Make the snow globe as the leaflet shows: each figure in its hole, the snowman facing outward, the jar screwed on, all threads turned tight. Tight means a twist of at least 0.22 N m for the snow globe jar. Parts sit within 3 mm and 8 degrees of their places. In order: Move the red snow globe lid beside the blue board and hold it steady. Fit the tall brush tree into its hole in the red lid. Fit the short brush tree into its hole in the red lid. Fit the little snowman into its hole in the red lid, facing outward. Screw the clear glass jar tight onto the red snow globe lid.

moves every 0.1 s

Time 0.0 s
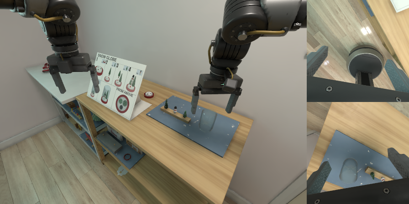C534 R551568347500600500400500495110e598492307 L436556361500600500600500505110e418487299

hold
B501500504
B503500516
B506500532
R497500501 L497501500 B509500547
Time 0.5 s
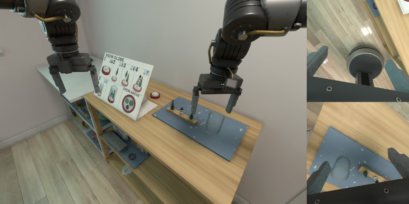C533 R551568347500600500400500495110e599492305 L436556361500600500600500505110e419487300

B511501558
B513501567
L499499499 B514501570
B513501570
B512501566
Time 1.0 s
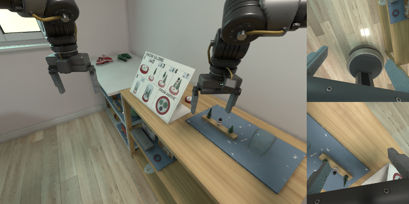C534 R551568347500600500400500495110e600492303 L436556360500600500600500505110e419487300

B512501560
L500500500 B510501548
B507500534
L502499500 B503500518
L503498499
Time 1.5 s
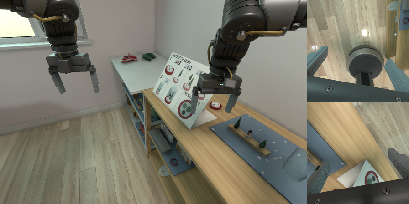C534 R551568347500600500400500495110e598492306 L436556360500600500600500505110e418487299

R503499498 L503499499
hold
hold
L499500500
hold
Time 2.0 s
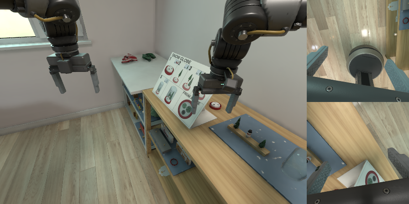C534 R551568347500600500400500495110e599492307 L436556361500600500600500505110e418487299

hold
hold
hold
hold
R511501506503491501474e508495492
R523503512506480502500e519495486
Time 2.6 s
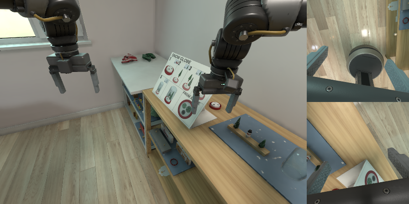C534 R553568348499600501400500490110e600491305 L436556360500600500600500505110e418487299

R534504517509471503500e530502484
R541506520511466503500e539512486
R544506522512464501500e542516485
R544506523513463499500e539516484
R544505523515463498500e539519484
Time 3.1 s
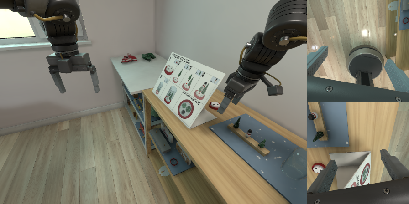C534 R573571359490598518424504435084e618496298 L436556360500600500600500505110e418487299

R544505523516463497500e540527486
R543505523516464495500e537531488
R544506523517464493500e533531487
R542507525519463492500e531532487
R540508526520462490500e527531487
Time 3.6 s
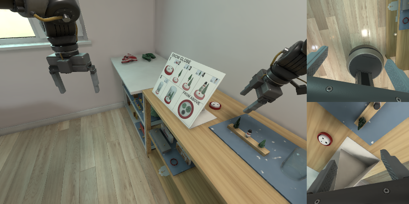C534 R596574372479591537483533407084e637512291 L436556360500600500600500505110e418487299

R536510528522462488500
R530512530524463486500e518529492
R523514531525463484500
R517516531525464482500
R510518532526466481500
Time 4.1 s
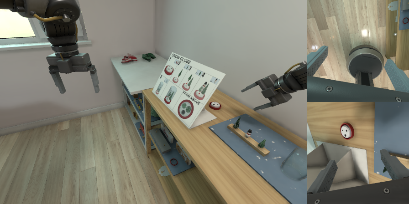C534 R611581388469578555552562441084e645526288 L436556361500600500600500505110e418487299

R504520534528467480500e504526506
R497522535528469478500e500526511
R491524535529471477500e496524515
R483525536529473476500
R478526535529475475500e488528524
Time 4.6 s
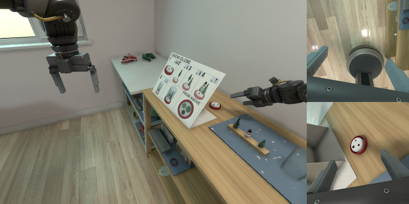C534 R609593407461559571589544511084e644538295 L436556361500600500600500505110e418487299

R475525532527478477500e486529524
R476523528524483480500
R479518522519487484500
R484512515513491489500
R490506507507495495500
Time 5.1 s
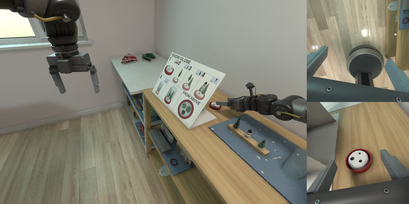C534 R600604420457544579588502547084e636550306 L436556360500600500600500505110e418487299

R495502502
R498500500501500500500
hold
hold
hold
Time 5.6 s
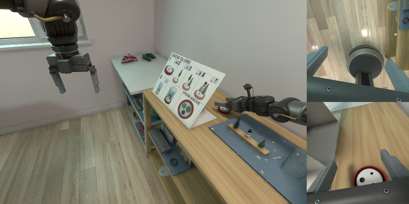C534 R598604420456542579588500548084e636551306 L436556361500600500600500505110e418487299

hold
R507504493500502500500
R514508487500503500500
R516509486500504500500
R513507489500503500500
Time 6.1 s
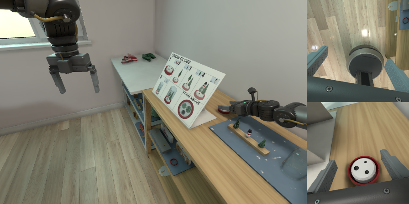C534 R604607416460542581590500544084e639551303 L436556361500600500600500505110e418487299

R508504494
R502501498
hold
hold
R498508505
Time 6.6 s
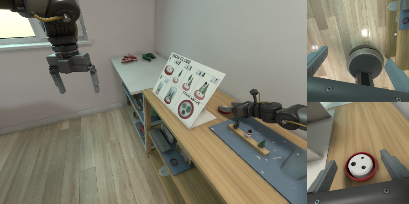C534 R605608415460542582590500544084e641552301 L436556361500600500600500505110e418487299

R496515509
R496517508
R498512503
R500505500
hold
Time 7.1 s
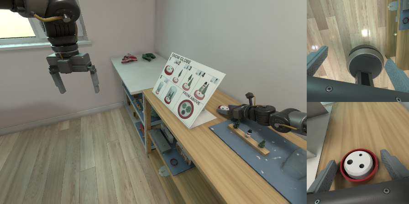C534 R604614418460542582590500544084e638556305 L436556361500600500600500505110e418487299

hold
hold
R499501500500500500460
R500500500500500500460
R500499499500500500460
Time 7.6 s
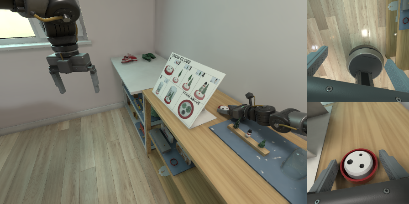C534 R604614418460542582590500544071e638556305 L436556361500600500600500505110e418487299

R500499500500500500460
R500500500500500500460
R499500500500500500490
R500498499500500500490 L499500499500501500500
R501486497500500500490 L497500497500504500500
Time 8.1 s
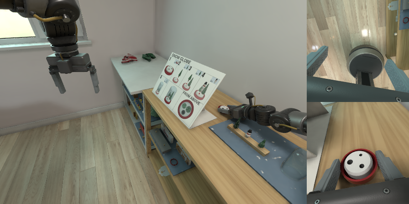C534 R604614417460542581590500544067e638556304 L436556360500600500600500504110e417487299

R503472494 L493501495500508500500e494495493
R504458490 L489501492500511500500
R505450486 L486501490500514500500
R506448480e516469475 L486502490500516500500
R506454473e518475470 L486502490500516500500
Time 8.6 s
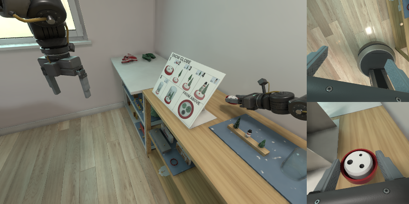C534 R606590410461542582590500544067e645544295 L430557356500600500598500480110e412485295

R507465462499499500500e523490461 L485502490500516500500
R507478453499498500500e525503455 L486502490500515500500
R502489447500497501500e524510452 L487502490500515500500
R493497446500497501500e520510453 L487502490500516500500
R482502448500497500500 L486502491500516500500
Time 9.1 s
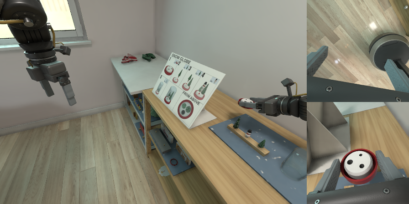C534 R607582384458542580589500546067e657544272 L423558351500600500588500452110e405483289

R472504452500497500500 L485502490500516500500
R465506457499497500500 L485502490500516500500
R461507460499497500500 L486502491500515500500e483503493
R460507464 L487502491500514500500e482506496
R463506469500498500500 L488502492500513500500
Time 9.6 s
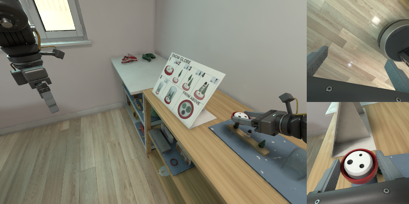C534 R588585363455543579587500550067e661549261 L416560346500600500571500430110e397484285

R471505476 L490502494500511500500
R480503484 L494501496500507500500
R490502492500499501500 L497500497500504500500
R497501497 L499500499
hold
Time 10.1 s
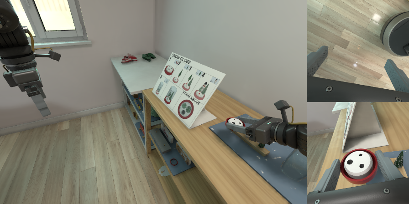C534 R581587356454542578586500551067e661549261 L413560344500600500564500423110e394484283

hold
hold
R499500501
R498500501 B500500499
L501500501 B500500497
R499499501 L502500501 B500500496
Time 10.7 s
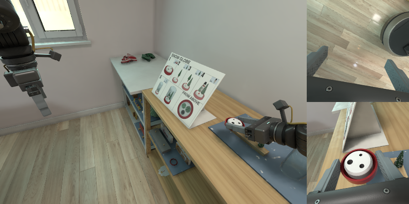C534 R581587357454542578586500551067e661549262 L414560344500600500564500423110e394484283

R499499501500499500500 L503500501 B500500495
R497500502 L502500501 B500500495
R496500502500499500500 L502500502500501500500 B500500494
R495500503 B500500493
R494500503500499500500 L502500501 B500500491
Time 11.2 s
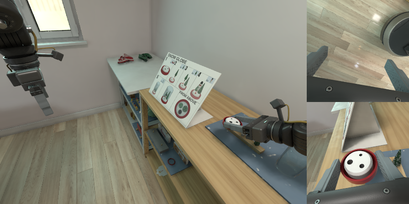C534 R579587358452542577585500553067e660548264 L415560345500600500563500423110e395484283

R494500503500498500500 L502500501 B500500491
R493500504 L502500501 B500500490
R491500505500498500500 L501500501 B500500490
R490499505500498500500 L501500501500501500500 B500500489
R489499505500498500500 L502500501 B500500488
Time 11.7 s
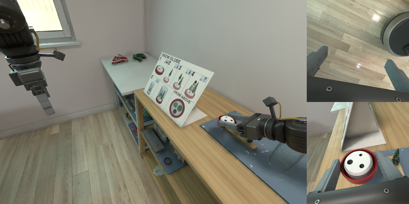C534 R574587360450542575583500556067e658546269 L416560346500600500563500422110e396484284

R489500505500498500500 L502499501 B500500486
R489500505500498500500 L502499501 B500500486
R487500506500497500500 L502500501 B500500485
R486500507500497500500 L502500501 B500500484
R485499507500497500500e492492517 L501500501500501500500 B500500484
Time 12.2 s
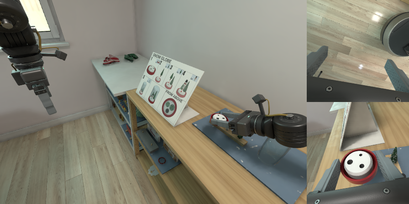C534 R567587364446542573580500559067e655544277 L417560346500600500563500422110e397484284

R484499507500497500500 L502500501 B500500483
R484500507500497500500 B500500482
R483500506500497500500 L501500501 B500500481
R482499506500496500500 L502499501 B500500481
R481500507500496500500 B500500480
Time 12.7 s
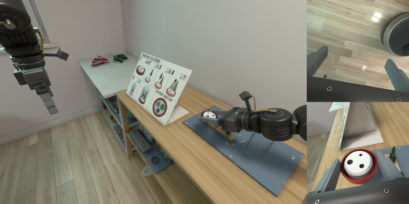C534 R558587367442543569576500564067e651541286 L417560347500600500562500421110e397485285

R480500507500496500500 L501500500 B500500480
R479500507501496500500 L501500501 B500500479
R478499507501496500500e488494518 L501500501500501500500 B500500479
R478500507500496500500e486493519 L501500501 B500500478
R477500506500496500500 L501500500 B500500477
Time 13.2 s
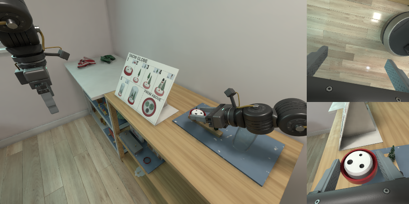C534 R546587371437542565571500570067e644539297 L418560347500600500561500421110e398484285

R477499506500496500500 L501500500 B500500477
R477500506500495500500 B500500477
R475500506500495500500 L501500501 B500500476
R475499505500495500500 L501500501 B500500476
R475499505500495500500e483496517 B500500476
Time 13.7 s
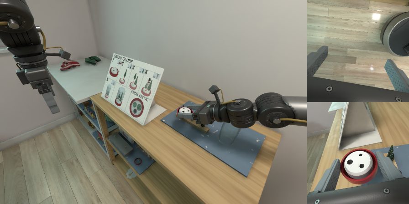C534 R533587374431542559565500576067e635538306 L418560348500600500561500421110e398484285

R474500505500495500500e481497518 B500500476
R473500504500495500500e481497517 L500499500 B500500476
R473500503500495500500e482499516 B500500475
R474500504500496500500e482498515 L501500500 B500500474
R474499503500496500500e481499515 L502500500500501500500 B500500475
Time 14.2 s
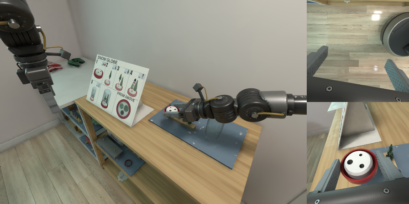C534 R519587376426543552558500581067e625536315 L419560348500600500561500421110e398484286

R472499502500495500500e479498515 L501500500 B500500475
R471499502500494500500e480499514 B500500475
R472500501500495500500e480499513 B500500475
R473500501500495500500e479500513 B500500475
R473500500501495500500e479500512 B500500474
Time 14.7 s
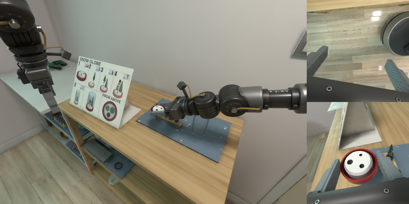C534 R504587377422543545550500587067e613536322 L419560348500600500561500420110e399484286

R473500500501495501500 B500500475
R472500499500495501500 L500500500 B500500475
R471499498500495500500 B500500475
R472499498500495500500 B500500475
R472500497500495500500 B500500475
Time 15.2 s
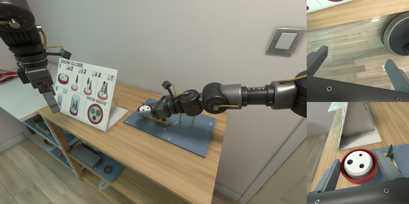C534 R489586376417542537541500591067e602537328 L419560348500600500561500420110e399484286

R473500497500495500500 B500500476
R473499497500495500500e476498508 L499500499 B500500476
R474499496500495500500 B500500477
R474499496500495500500 L498500499500499500500 B500500477
R474500495500495500500 B500500477
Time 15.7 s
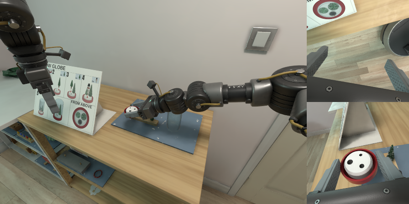C534 R475586374414543529532500595067e590537332 L418560348500600500561500421110e398484286

R475500495500496500500 B500500478
R476500494500496500500 L500499499 B500500479
R476500494501495500500 L499499498 B500500479
R477499494501495500500 B500500479
R477499494500496500500 L499500499 B500500480
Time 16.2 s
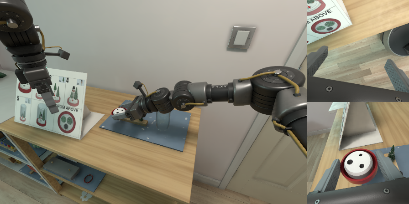C534 R462586371412543522524500597067e579538334 L418560347500600500561500421110e398484285

R478499494500496500500 B500500481
R479500493500496500500 L498500499 B500500481
R480500494500496501500e482499501 B500500481
R480500494500497501500e481499501 L499500499500499500500 B500500483
R481499493500497500500e482501501 L499500499 B500500483
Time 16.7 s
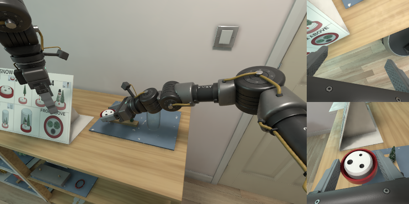C534 R450587367411542516518500598067e569539334 L417560347500600500562500421110e397485285

R481499493500496500500 L498500498 B500500484
R483500493500496500500 B500500484
R484500493500497500500 L499499499 B500500486
R484500493500497500500 L499500499 B500500486
R485500494500497500500 L498500499500499500500 B500500487
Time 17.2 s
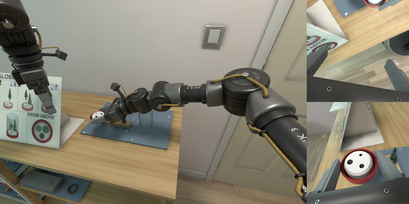C534 R441587364410542510511500599067e561540334 L417560346500600500562500422110e397484285

R486500493500497500500 L498500499 B500500488
R487500494500498500500 L498500499 B500500489
R487500494500498500500 L499500498 B500500490
R489499495500498500500 L499499498 B500500490
R490499495500498500500 L498499499 B500500491
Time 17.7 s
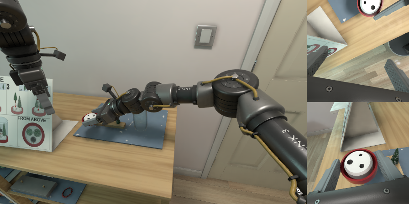C534 R435587360410542506507500600067e555541333 L416560346500600500563500422110e396484284

R491499495500498500500 L498500499500499500500 B500500492
R491500495500498500500 L498500498 B500500494
R492500495500498500500 L498500498 B500500495
R493500496 L498500498 B500500495
R495499498500499500500 B500500496
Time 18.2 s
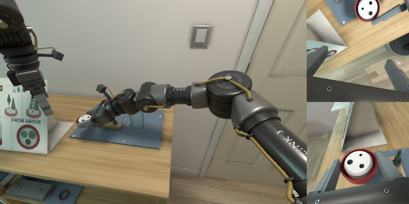C534 R431587358410543503504500600067e551541333 L415560345500600500563500423110e395485284

R496499498 L499500499 B500500497
R496499498500499500500 L498500499500499500500
R496500498 L498500498 B500500499
R497500498 L498499498
hold
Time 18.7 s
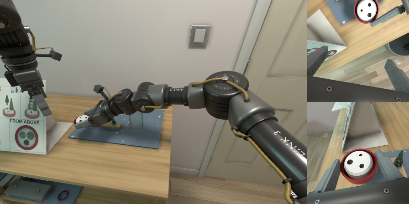C534 R429587357410543502503500600067e549542332 L414560344500600500564500423110e395485283

R499499499 L499500499
hold
hold
hold
hold
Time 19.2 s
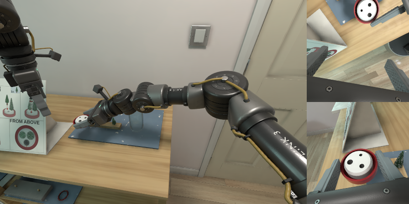C534 R428587357410543502503500600067e549541332 L413560344500600500564500423110e394485283

R509505491500502500500 L504504511500500500460
R517511481500505500500 L509510524500500500460
R526517473500507500500 L514515536500500500460
R532521469500508500500 L516518542500500500460
R533524467500509501500 L515521544500500500460
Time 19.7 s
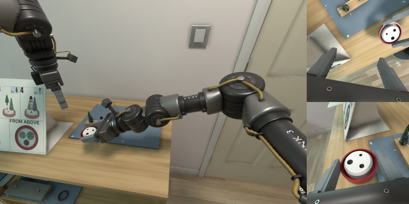C534 R440594345410542513514500599067e560543334 L419567360500600499564499423071e403490295

R529528468500508500500 L514524543501500500460
R522538474500506500500e513526502 L512530539501500500467
R514544483500504500500 L509536535e522534532
R507537492 L506539529e515539528
R502524498 L503539522e508536522
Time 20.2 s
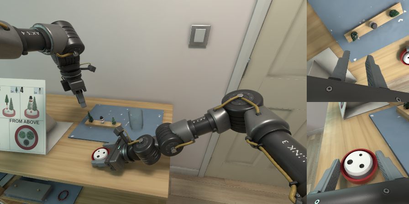C534 R449612336412542521523500597067e568556334 L424584378501600499564499423031e417506313

R500511500 L502531514
R500505499 L500522508
L500511504
hold
hold
hold
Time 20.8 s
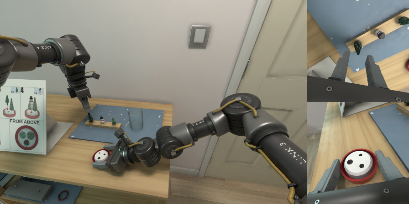C534 R449614336411542521522500597067e568559335 L424593382500600500564500423031e418514318

L501507500
R500501500 L502516501500500501500
L501524501e495518506
L500528500
R500501500 L499528500
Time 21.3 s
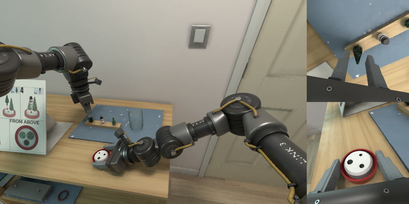C534 R449614336411542520522500597067e567559334 L424601382500600500564500423031e416520320

L500526500
L501520500
L501514500
L500507500
hold
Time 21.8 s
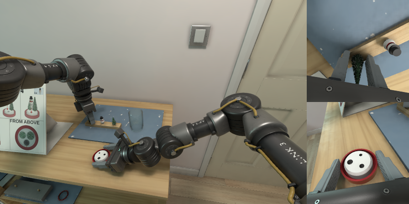C534 R449614336411542520522500597067e568559335 L424611382500600500564500423031e414526321

hold
hold
L500499500500500500469
hold
hold
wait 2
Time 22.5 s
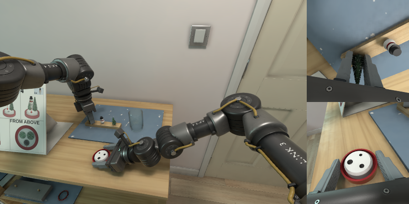C534 R449614336411542520522500597067e568559335 L424611382500600500564500423021e414526321

hold
L500495500
L500487500
L505482492
L514483477
L521488465
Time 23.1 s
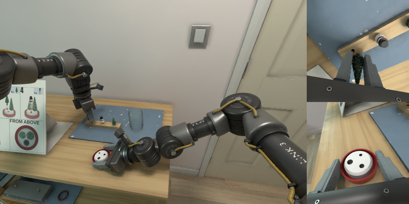C534 R449614336411542520522500597067e568559334 L427605378499600500564501423021e411521319

L525494460e477485486
L527498459e482489488
L528500458e486493491
L528500457e489495493
L527500458e493496495
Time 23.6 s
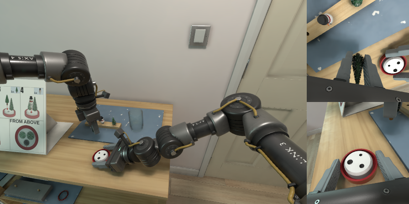C534 R449614336411542520522500597067e568559335 L441603356499600501564501423021e402515313

L526501459e496497497
L524501462e500496498
L521500468
L517500475
L510501485
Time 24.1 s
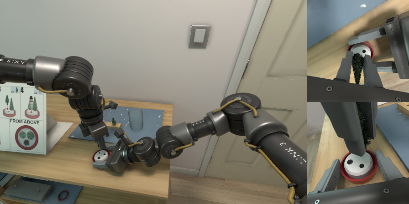C534 R449614336411542520522500597067e568559335 L453603338499600501564501423021e402513312

L504501494
hold
hold
L501505499
L502510498
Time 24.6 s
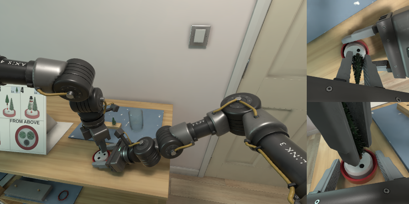C534 R449614336411542520522500597067e568559335 L454605337500600500564500423021e402514312

L502513498
L501511499
L500507500
L500505500
L500504500
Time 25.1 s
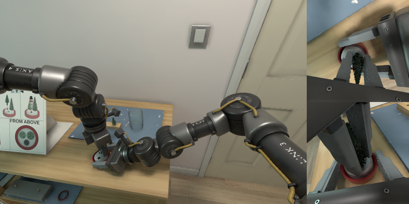C534 R449614336411542520522500597067e568559335 L455609336500600500564500423021e403517314

L500503500
hold
hold
L500500501
L500498501
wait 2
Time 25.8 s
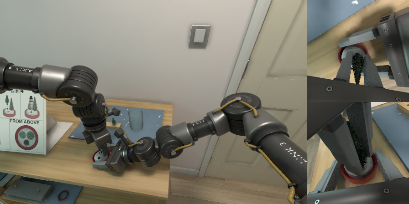C534 R449614336411542520522500597067e568559335 L455609336500600500564500423021e403517314

L499500500
L499502500
L500503500
L500503500
hold
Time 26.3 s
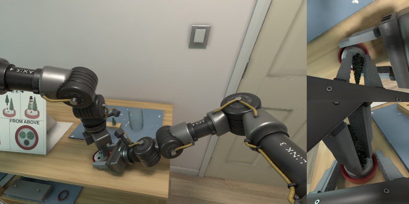C534 R449614336411542520522500597067e568559335 L455610336499600500564500423021e403518314

hold
hold
L500503500
L500506500
L500506500
L500504500
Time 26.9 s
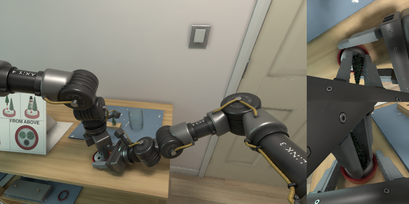C534 R449614336411542520522500597067e568559335 L455612336500600500564500423021e402519315

L500503500
hold
hold
L501500500500500500510
L501500500500500500507
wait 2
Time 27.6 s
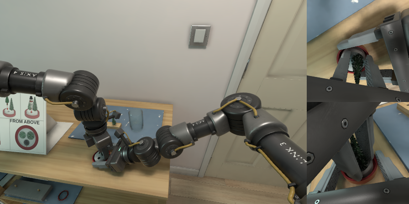C534 R449614336411542520522500597067e568559335 L455612336499600500564500423028e403519315

L500499500
L499491500
L499481500
L500469500500503500500e498477489
L500463503500508500500e501473487
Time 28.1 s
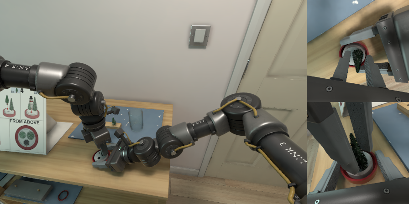C534 R449614336411542520522500597067e568559335 L455605336500600500563500422028e402514313

L500464517500519500500e507476490
L500471532500530500500e515482496
L500483546500533500500e523490504
L500495552500532500500e529498510
L500501553500530500500
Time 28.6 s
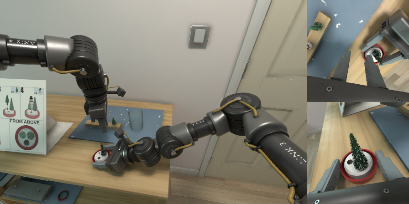C533 R449614336412542520522500597067e568559335 L454592354500600500520500402028e411506312

L500502554500530500500
L499504550501528500500
L500508544501524500500
L500514528501515501500
L500517512501507501500
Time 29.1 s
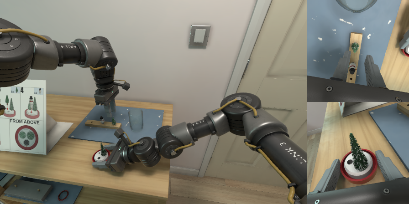C534 R449614336411542520522500597067e567559334 L454595377500600499475499403028e430512319

L499513503e496511504
hold
hold
hold
L500508500
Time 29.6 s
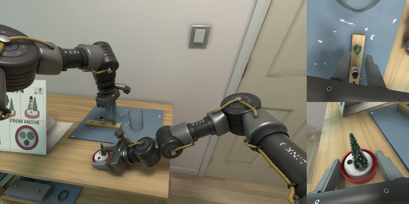C534 R449614336411542520522500597067e568559335 L454598378500600500474500404028e429515320

L500516500
L500523500
L500524500
L500520500
L500513500
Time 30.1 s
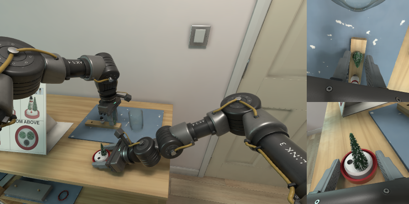C534 R449614336411542520522500597067e568559335 L454609378500600500474500404028e428522323

L501507500
hold
L500501501
hold
L500500500
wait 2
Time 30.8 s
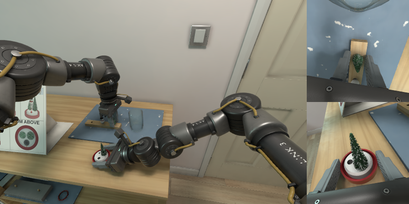C534 R449614336411542520522500597067e568559335 L454611378500600500474500404028e428523323

hold
L500500500500500500472
hold
hold
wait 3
L500495500
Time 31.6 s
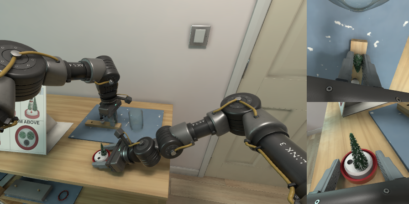C534 R449614336411542520522500597067e568559335 L454611378500600500474500404018e428523323

L500486500
L499481491
L497481476
L494486463
L493493454
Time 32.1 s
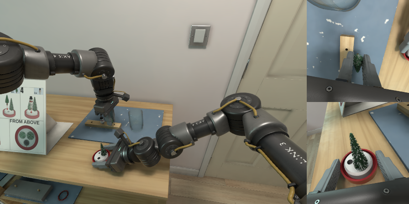C534 R449614336411542520522500597067e568559335 L453603369500600501474501403018e419515319

L492498451e462488484
L493500451e466490484
L494500452e470493485
L494501454e474496487
L495504464e481499491
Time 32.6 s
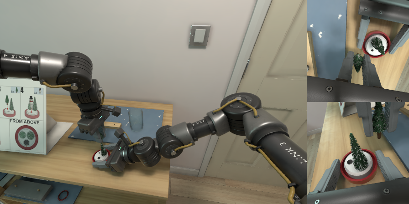C534 R449614336411542520522500597067e568559335 L450602344500600501474501404018e402511311

L496509478e488502496
L499509489
L500505496
hold
hold
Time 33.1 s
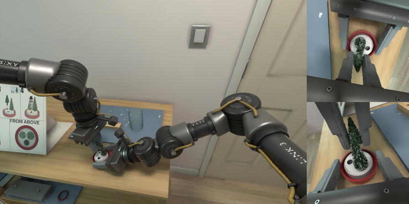C534 R449614336411542520522500597067e568559335 L449605338500600500474500404018e399512310

L499504501
L499507501
L500508500
L500507500
L500505500
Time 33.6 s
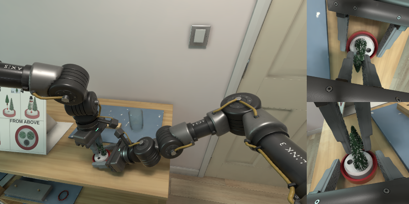C534 R449614336411542520522500597067e568559335 L449608338500600500474500404018e399514311

L500503500
L500503500
L500503500
L500502500
hold
hold
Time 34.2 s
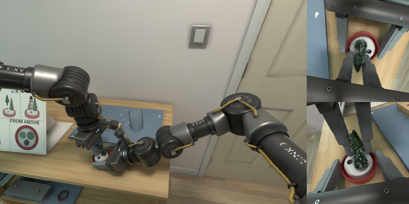C534 R449614336411542520522500597067e568559335 L449609338500600500474500404018e399515311

L500503500
L500506500
L500506500
L500505500
hold
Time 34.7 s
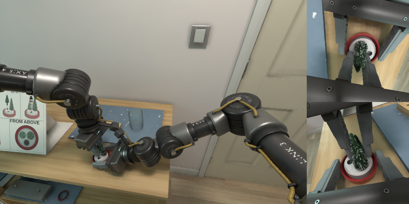C534 R449614336411542520522500597067e568559335 L449612338500600500474500404018e399517312

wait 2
L499500500500500500510
L499500500500500500508
hold
L500500500
hold
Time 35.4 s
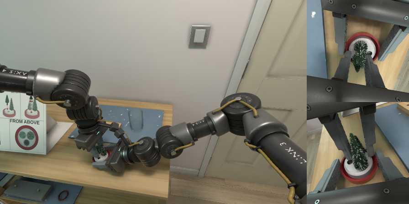C534 R449614336411542520522500597067e568559335 L449612338500600500474500404026e399517312

hold
L500495500
L500486500
L500476503500491500500
L499468507500476500500
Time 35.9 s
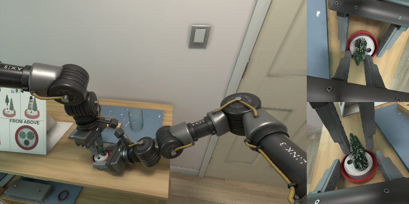C534 R449614336411542520522500597067e568559335 L449606338500600500478500402026e399514311

L497470516500465500500
L494481527500460499500e505493499
L492490537500458499500
L490497543500458500500
L489500546500458501500e522504511
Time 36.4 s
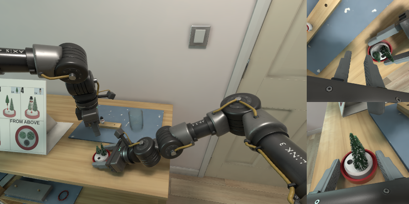C533 R449614336412542520522500597067e568559335 L445597353500600500548500412026e402512311

L489501547500458500500e526504512
L490500546500460500500
L490501543500463500500
L492503535501469501500
L495506523501479501500
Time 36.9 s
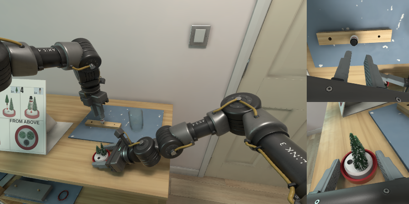C534 R449614336411542520522500597067e568559334 L440597376501600499593499464026e416517319

L497507513501489501500
L498504506501496500500
hold
hold
hold
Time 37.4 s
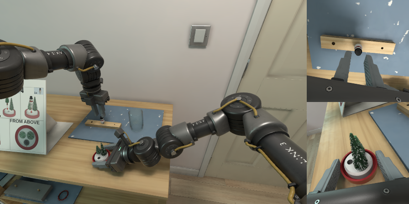C534 R449614336412542520522500597067e568559335 L439599379500600500597500474026e419520321

L501509500
L501518500
L500519500
L499515500
L500508500
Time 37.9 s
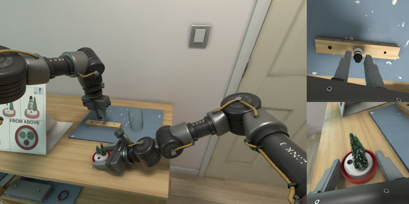C534 R449614336411542520522500597067e568559335 L439606379500600500597500474026e418524322

hold
hold
hold
L500500500500500500474
hold
hold
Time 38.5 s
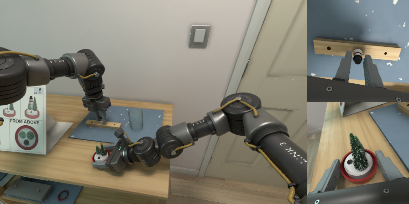C534 R449614336411542520522500597067e568559335 L439606379500600500597500474016e417524322

hold
hold
hold
L500494500
L500484500
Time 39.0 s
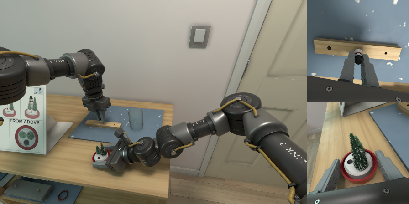C534 R449614336411542520522500597067e568559335 L439606379500600500597500474013e417524322

L502472494500501500500e502478493
L504461483500503500500e496464485
L506464468499504500500e483463479
L509478455499504500500e472473479
L510493447499504500500e470478478
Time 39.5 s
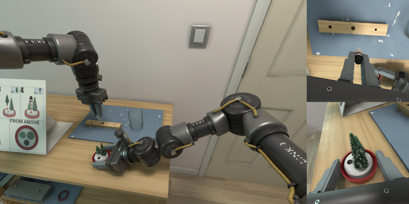C533 R449614336411542520522500597067e567559335 L442590367500600501595500469013e411509314

L511499445499504500500e472483479
L512500443499504500500e475489482
L512500444499504499500e478493485
L511508449499503499500
L509520459499503500500
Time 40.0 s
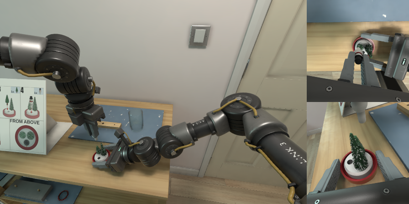C533 R449614336412542520522500597067e568559335 L448591338500600501593500463013e399503305

L506528473
L503527489
L501519498
L500509500
hold
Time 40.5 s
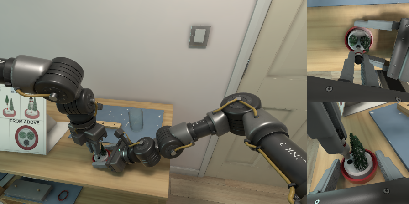C534 R449614336411542520522500597067e568559335 L450602331500600500592500461013e398510308

hold
hold
L500503500500502500500
L500506500500504500500
L500506500
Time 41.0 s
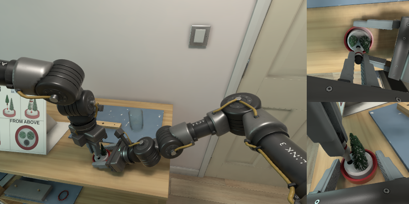C534 R449614336411542520522500597067e568559335 L450603331500600500591500458013e398510308

L501505500
L501505500
L500504500
L500503501
L500503501
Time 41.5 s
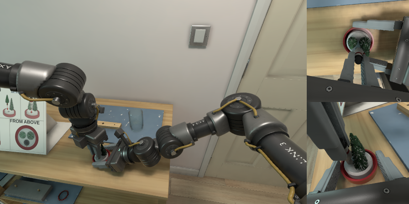C534 R449614336411542520522500597067e568559335 L450605331500600500591500458013e398512309

L500502500
hold
hold
hold
L500503500
L500505500
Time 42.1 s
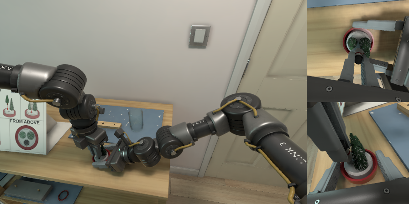C534 R449614336411542520522500597067e568559335 L450606331500600500591500458013e398513310

L500506500
L500505500
hold
hold
L500501500500500500511
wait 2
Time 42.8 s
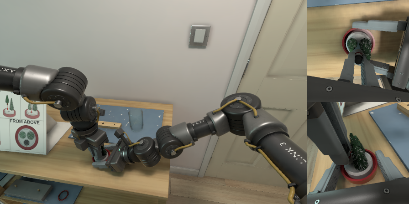C534 R449614336411542520522500597067e568559335 L450608331500600500591500458019e398514310

hold
L500498501
L500491501e500492496
L500483500e499485492
L500476499
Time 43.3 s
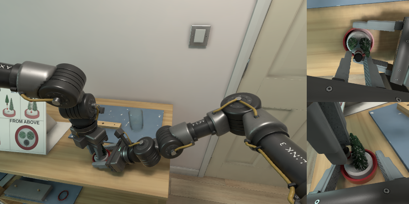C534 R449614336411542520522500597067e568559335 L450604331500600500591500458024e398511309

L500473500
L500477501
L500484500
L500492500
hold
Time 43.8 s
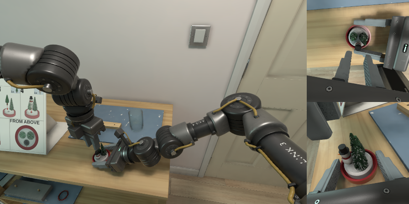C534 R449614336411542520522500597067e568559335 L450594331500600500591500458024e398505305

L500500500
hold
L500498500500500500540
L500488500500500500540
L500475501500500500540
L502463504500500500540e504478486
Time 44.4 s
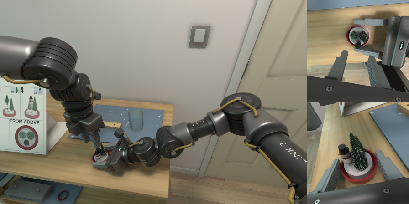C534 R449614336411542520522500597067e568559335 L450589331500600500591500458045e398502303

L506457508500500500540e510475486
L513461518e524473491
L520471529e536477498
L526484536e543488508
L529494540e545499515
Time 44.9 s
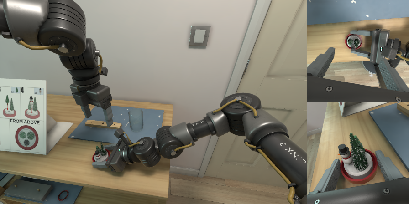C533 R449614336411542520522500597067e568559335 L458572343500600500591500458085e412491301

L529500542e547506518
L529501542e549509517
L530501541e553512516
L529502541e555516514
L528507541
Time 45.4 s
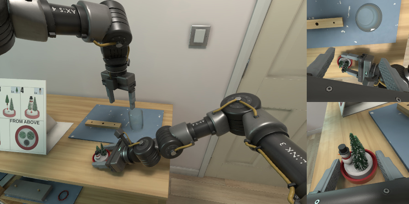C534 R449614336411542520522500597067e568559335 L473571365500600499591500458085e440496310

L526515537
L519527526
L510535515
L502532507
L500524502
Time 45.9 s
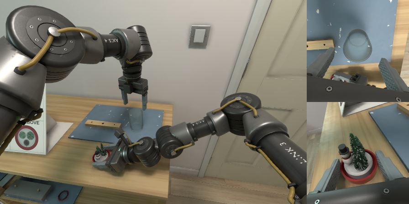C534 R449614336411542520522500597067e568559335 L481584377500600500591500458085e455510317

L500513500
L500505500
hold
hold
L500506500
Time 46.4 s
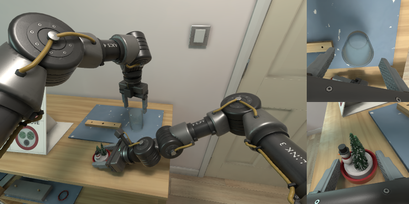C534 R449614336411542520522500597067e568559335 L481588377500600500591500458085e454512318

L500513499
L499519499
L499520500500500499500
L500517500
L501512500
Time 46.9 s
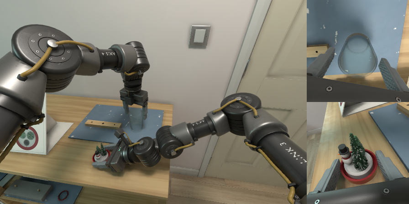C534 R449614336412542520522500597067e568559335 L482597376501600500591500458085e451516320

L500506500
hold
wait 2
L500500500500500500460
L500500500500500500460
L500500500500500500460
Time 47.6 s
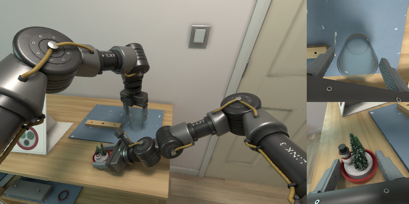C534 R449614336411542520522500597067e568559335 L481598376500600500591500458080e450517321

L500500500500500500460
L500500500500500500460
L500500500500500500490
L500494500500500500490
L500482500500499500490
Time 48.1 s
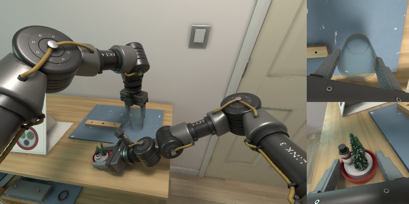C534 R449614336411542520522500597067e568559334 L481596376500600500591500458065e451516320

L499466499500497500500
L497454497500495500500
L491453490500494500500
L484460478500493500500
L475472468499493500500e457465483
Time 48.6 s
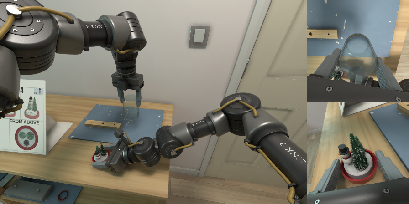C534 R449614336411542520522500597067e567559334 L477575370500600501595500468065e447504314

L469485461499494500500e446469482
L467495458499494500500e441479483
L467499457500494500500
L468500457499495500500
L467500456499495500500
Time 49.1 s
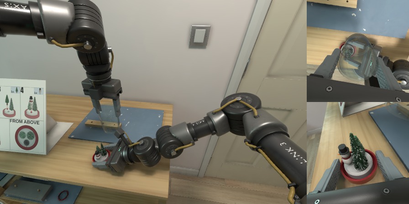C534 R449614336411542520522500597067e568559335 L460573348500600501597500477065e418494305

L470505460499495500500
L475516467499496500500e463505488
R500501500 L484522478499497500500
L493521490
L498516498
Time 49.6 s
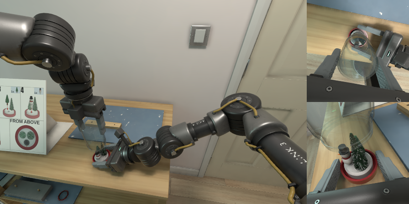C534 R449614336412542520522500597067e568559335 L451581335500600500599500483065e401496300

L500509500
L500503500
hold
hold
hold
L501509500500499500505
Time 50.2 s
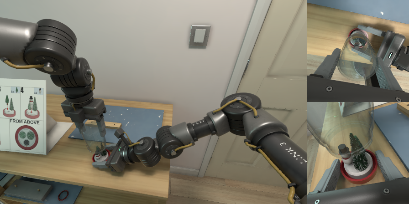C534 R449614336411542520522500597067e568559335 L451583335500600500599500483065e401498301

L501518500500497500500
L500522500500497500500
L500520500500497500500
L500518499500497500500
L500514499500497500500
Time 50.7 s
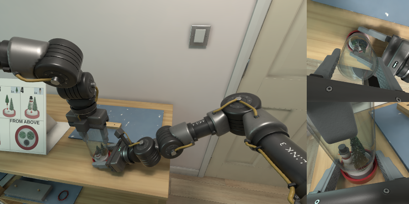C534 R449614336412542520522500597067e568559335 L451593335500600500599500488065e400504306

L500510500
L500507500500499500500
L500504500
L500503500
hold
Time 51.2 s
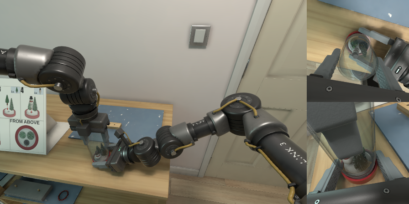C533 R449614336412542521522500597067e568559335 L451596335500600500600500490065e400507307

hold
L500499500
L500497500e500496497
Le501495497
hold
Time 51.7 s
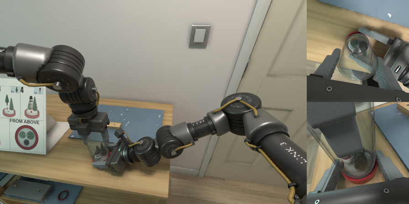C534 R449614336411542520522500597067e568559335 L451595335500600500600500490065e400505307

L501500500
L500502501
L500503500
L500503500
hold
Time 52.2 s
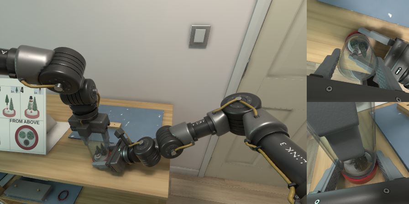C534 R449614336411542520522500597067e568559335 L451597335500600500600500490065e400506307

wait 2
L500501500
L500502500
L500503500
L500503500500503500500
L500502500500522500500
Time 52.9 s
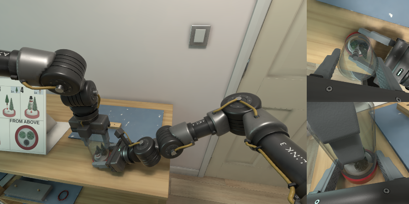C534 R449614336412542520523500597067e568559335 L451598335500600500599500489066e400507308

L500501500500542500500
L500501500500551500500e503495498
L500501500500552500500
L501501500500553500500
L500501500500553500500e502494498
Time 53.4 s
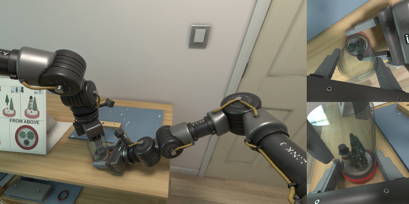C534 R449614336412542521523500597067e568559335 L451598335500600500555500416065e401505307

R500501500499498500500 L500501500500553500500
R500501500500496500500 L500501500501553500500
R500501500500495500500 L500501500500553500500e503495498
R500501500499495500500 L500501501500552500500
R500501500499494500500 L500501500500552500500e504494498
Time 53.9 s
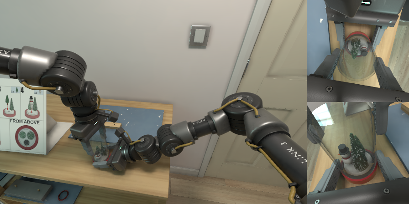C533 R449614336410542515517500599067e568558335 L451598335500600500461500408065e403502306

R500501500500493500500 L500501500500553500500
R500501500500493500500 L500501500500553500500
R500501500499493499500 L500501500500552500500e503495498
R499501500499492499500 L500501501500552500500e498501500
R499501500500492500500 L500501500500554500500
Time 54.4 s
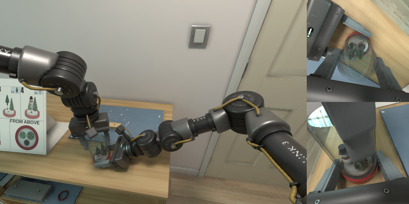C533 R449614336409542503504500600067e569557335 L451599336500600500402500481065e404501306

R499501500500492500500 L499501500500553499500
R499501500500492500500 L500501500500553499500
R500501500500492500500 L500501500500552500500
R500501499500492500500 L500501500500553500500e499503502
R500501500500493499500 L500501501500553500500
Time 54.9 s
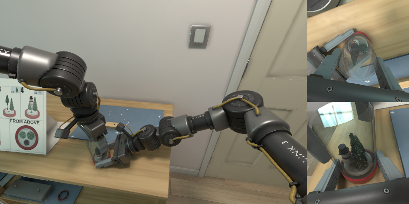C533 R449614335410542490489500599067e568557335 L451599335500600500429500571065e404501305

R500501500500493499500 L500501501500553500500
R500501500500494499500 L500501501500553500500
R500501499500494500500 L500501500500552500500
R500501499500495500500 L500501500500553500500e498505502
R500501499500496500500 L500501500500553500500
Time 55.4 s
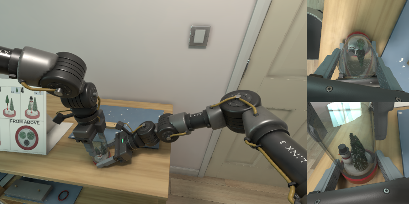C533 R449614335411542481479500598067e567557335 L451599335500600500519500598065e404501306

R500501500500497499500 L500501501500553500500
L500501501500553500500
L500501500500553500500e505495498
R500501500500499500500 L500501500500549500500
L500501500500531500500
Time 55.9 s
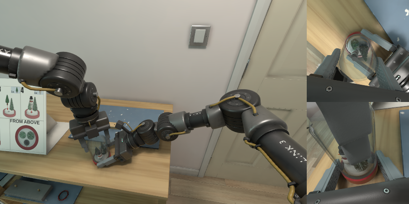C533 R449614335412542479477500597067e566556335 L451599336500600500591500542065e405500305

L500501500500513500500
hold
hold
R500501500500499500521 L500502500500501500516
hold
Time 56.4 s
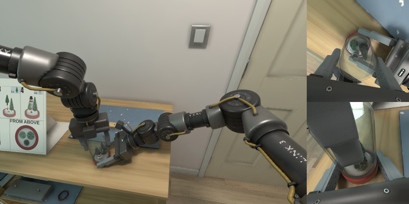C533 R449614335411542479477500597067e566557335 L451599336500600500595500532065e405499305

hold
R499499500
R501498500 L500497500
R509494501 L500489500500497500500
R518490503 L500479500500494500500
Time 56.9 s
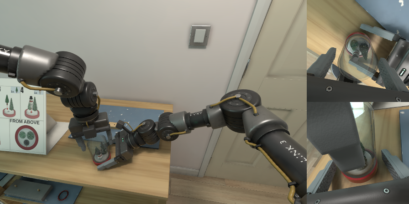C534 R451614335412542479476500597088e568556335 L451598335500600500594500533081e405499304

R527484506 L501468499500491500500
R531479507 L500462496500489500500
R530476506e526476497 L499465488500489500500
R525477505e523478496 L498472481500489500500
R518481504 L497482481500491500500
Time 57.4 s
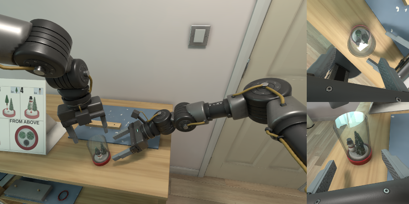C534 R465603339412542479477500597088e581546334 L451581331501600500586499550081e402490295

R513486503 L497490484499494500500e496491488
R507492502 L499496491
R502498501
L500500500500500500500
hold
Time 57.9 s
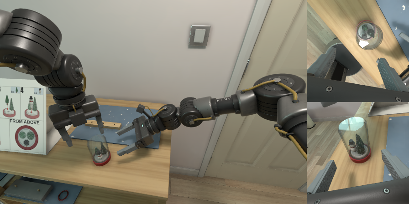C534 R469600340412542479476500597088e585543333 L450578327500600500584500555081e401487291

hold
hold
hold
hold
hold
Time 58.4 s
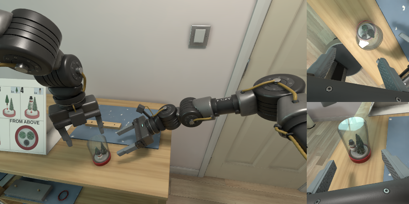C534 R469600340412542479476500597088e585543333 L450578327500600500584500555081e401487291

hold
hold
hold
hold
hold
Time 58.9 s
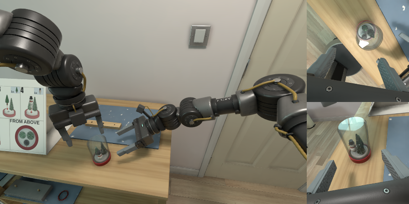C534 R469600340412542479476500597088e585543333 L450578327500600500584500555081e401487291

done
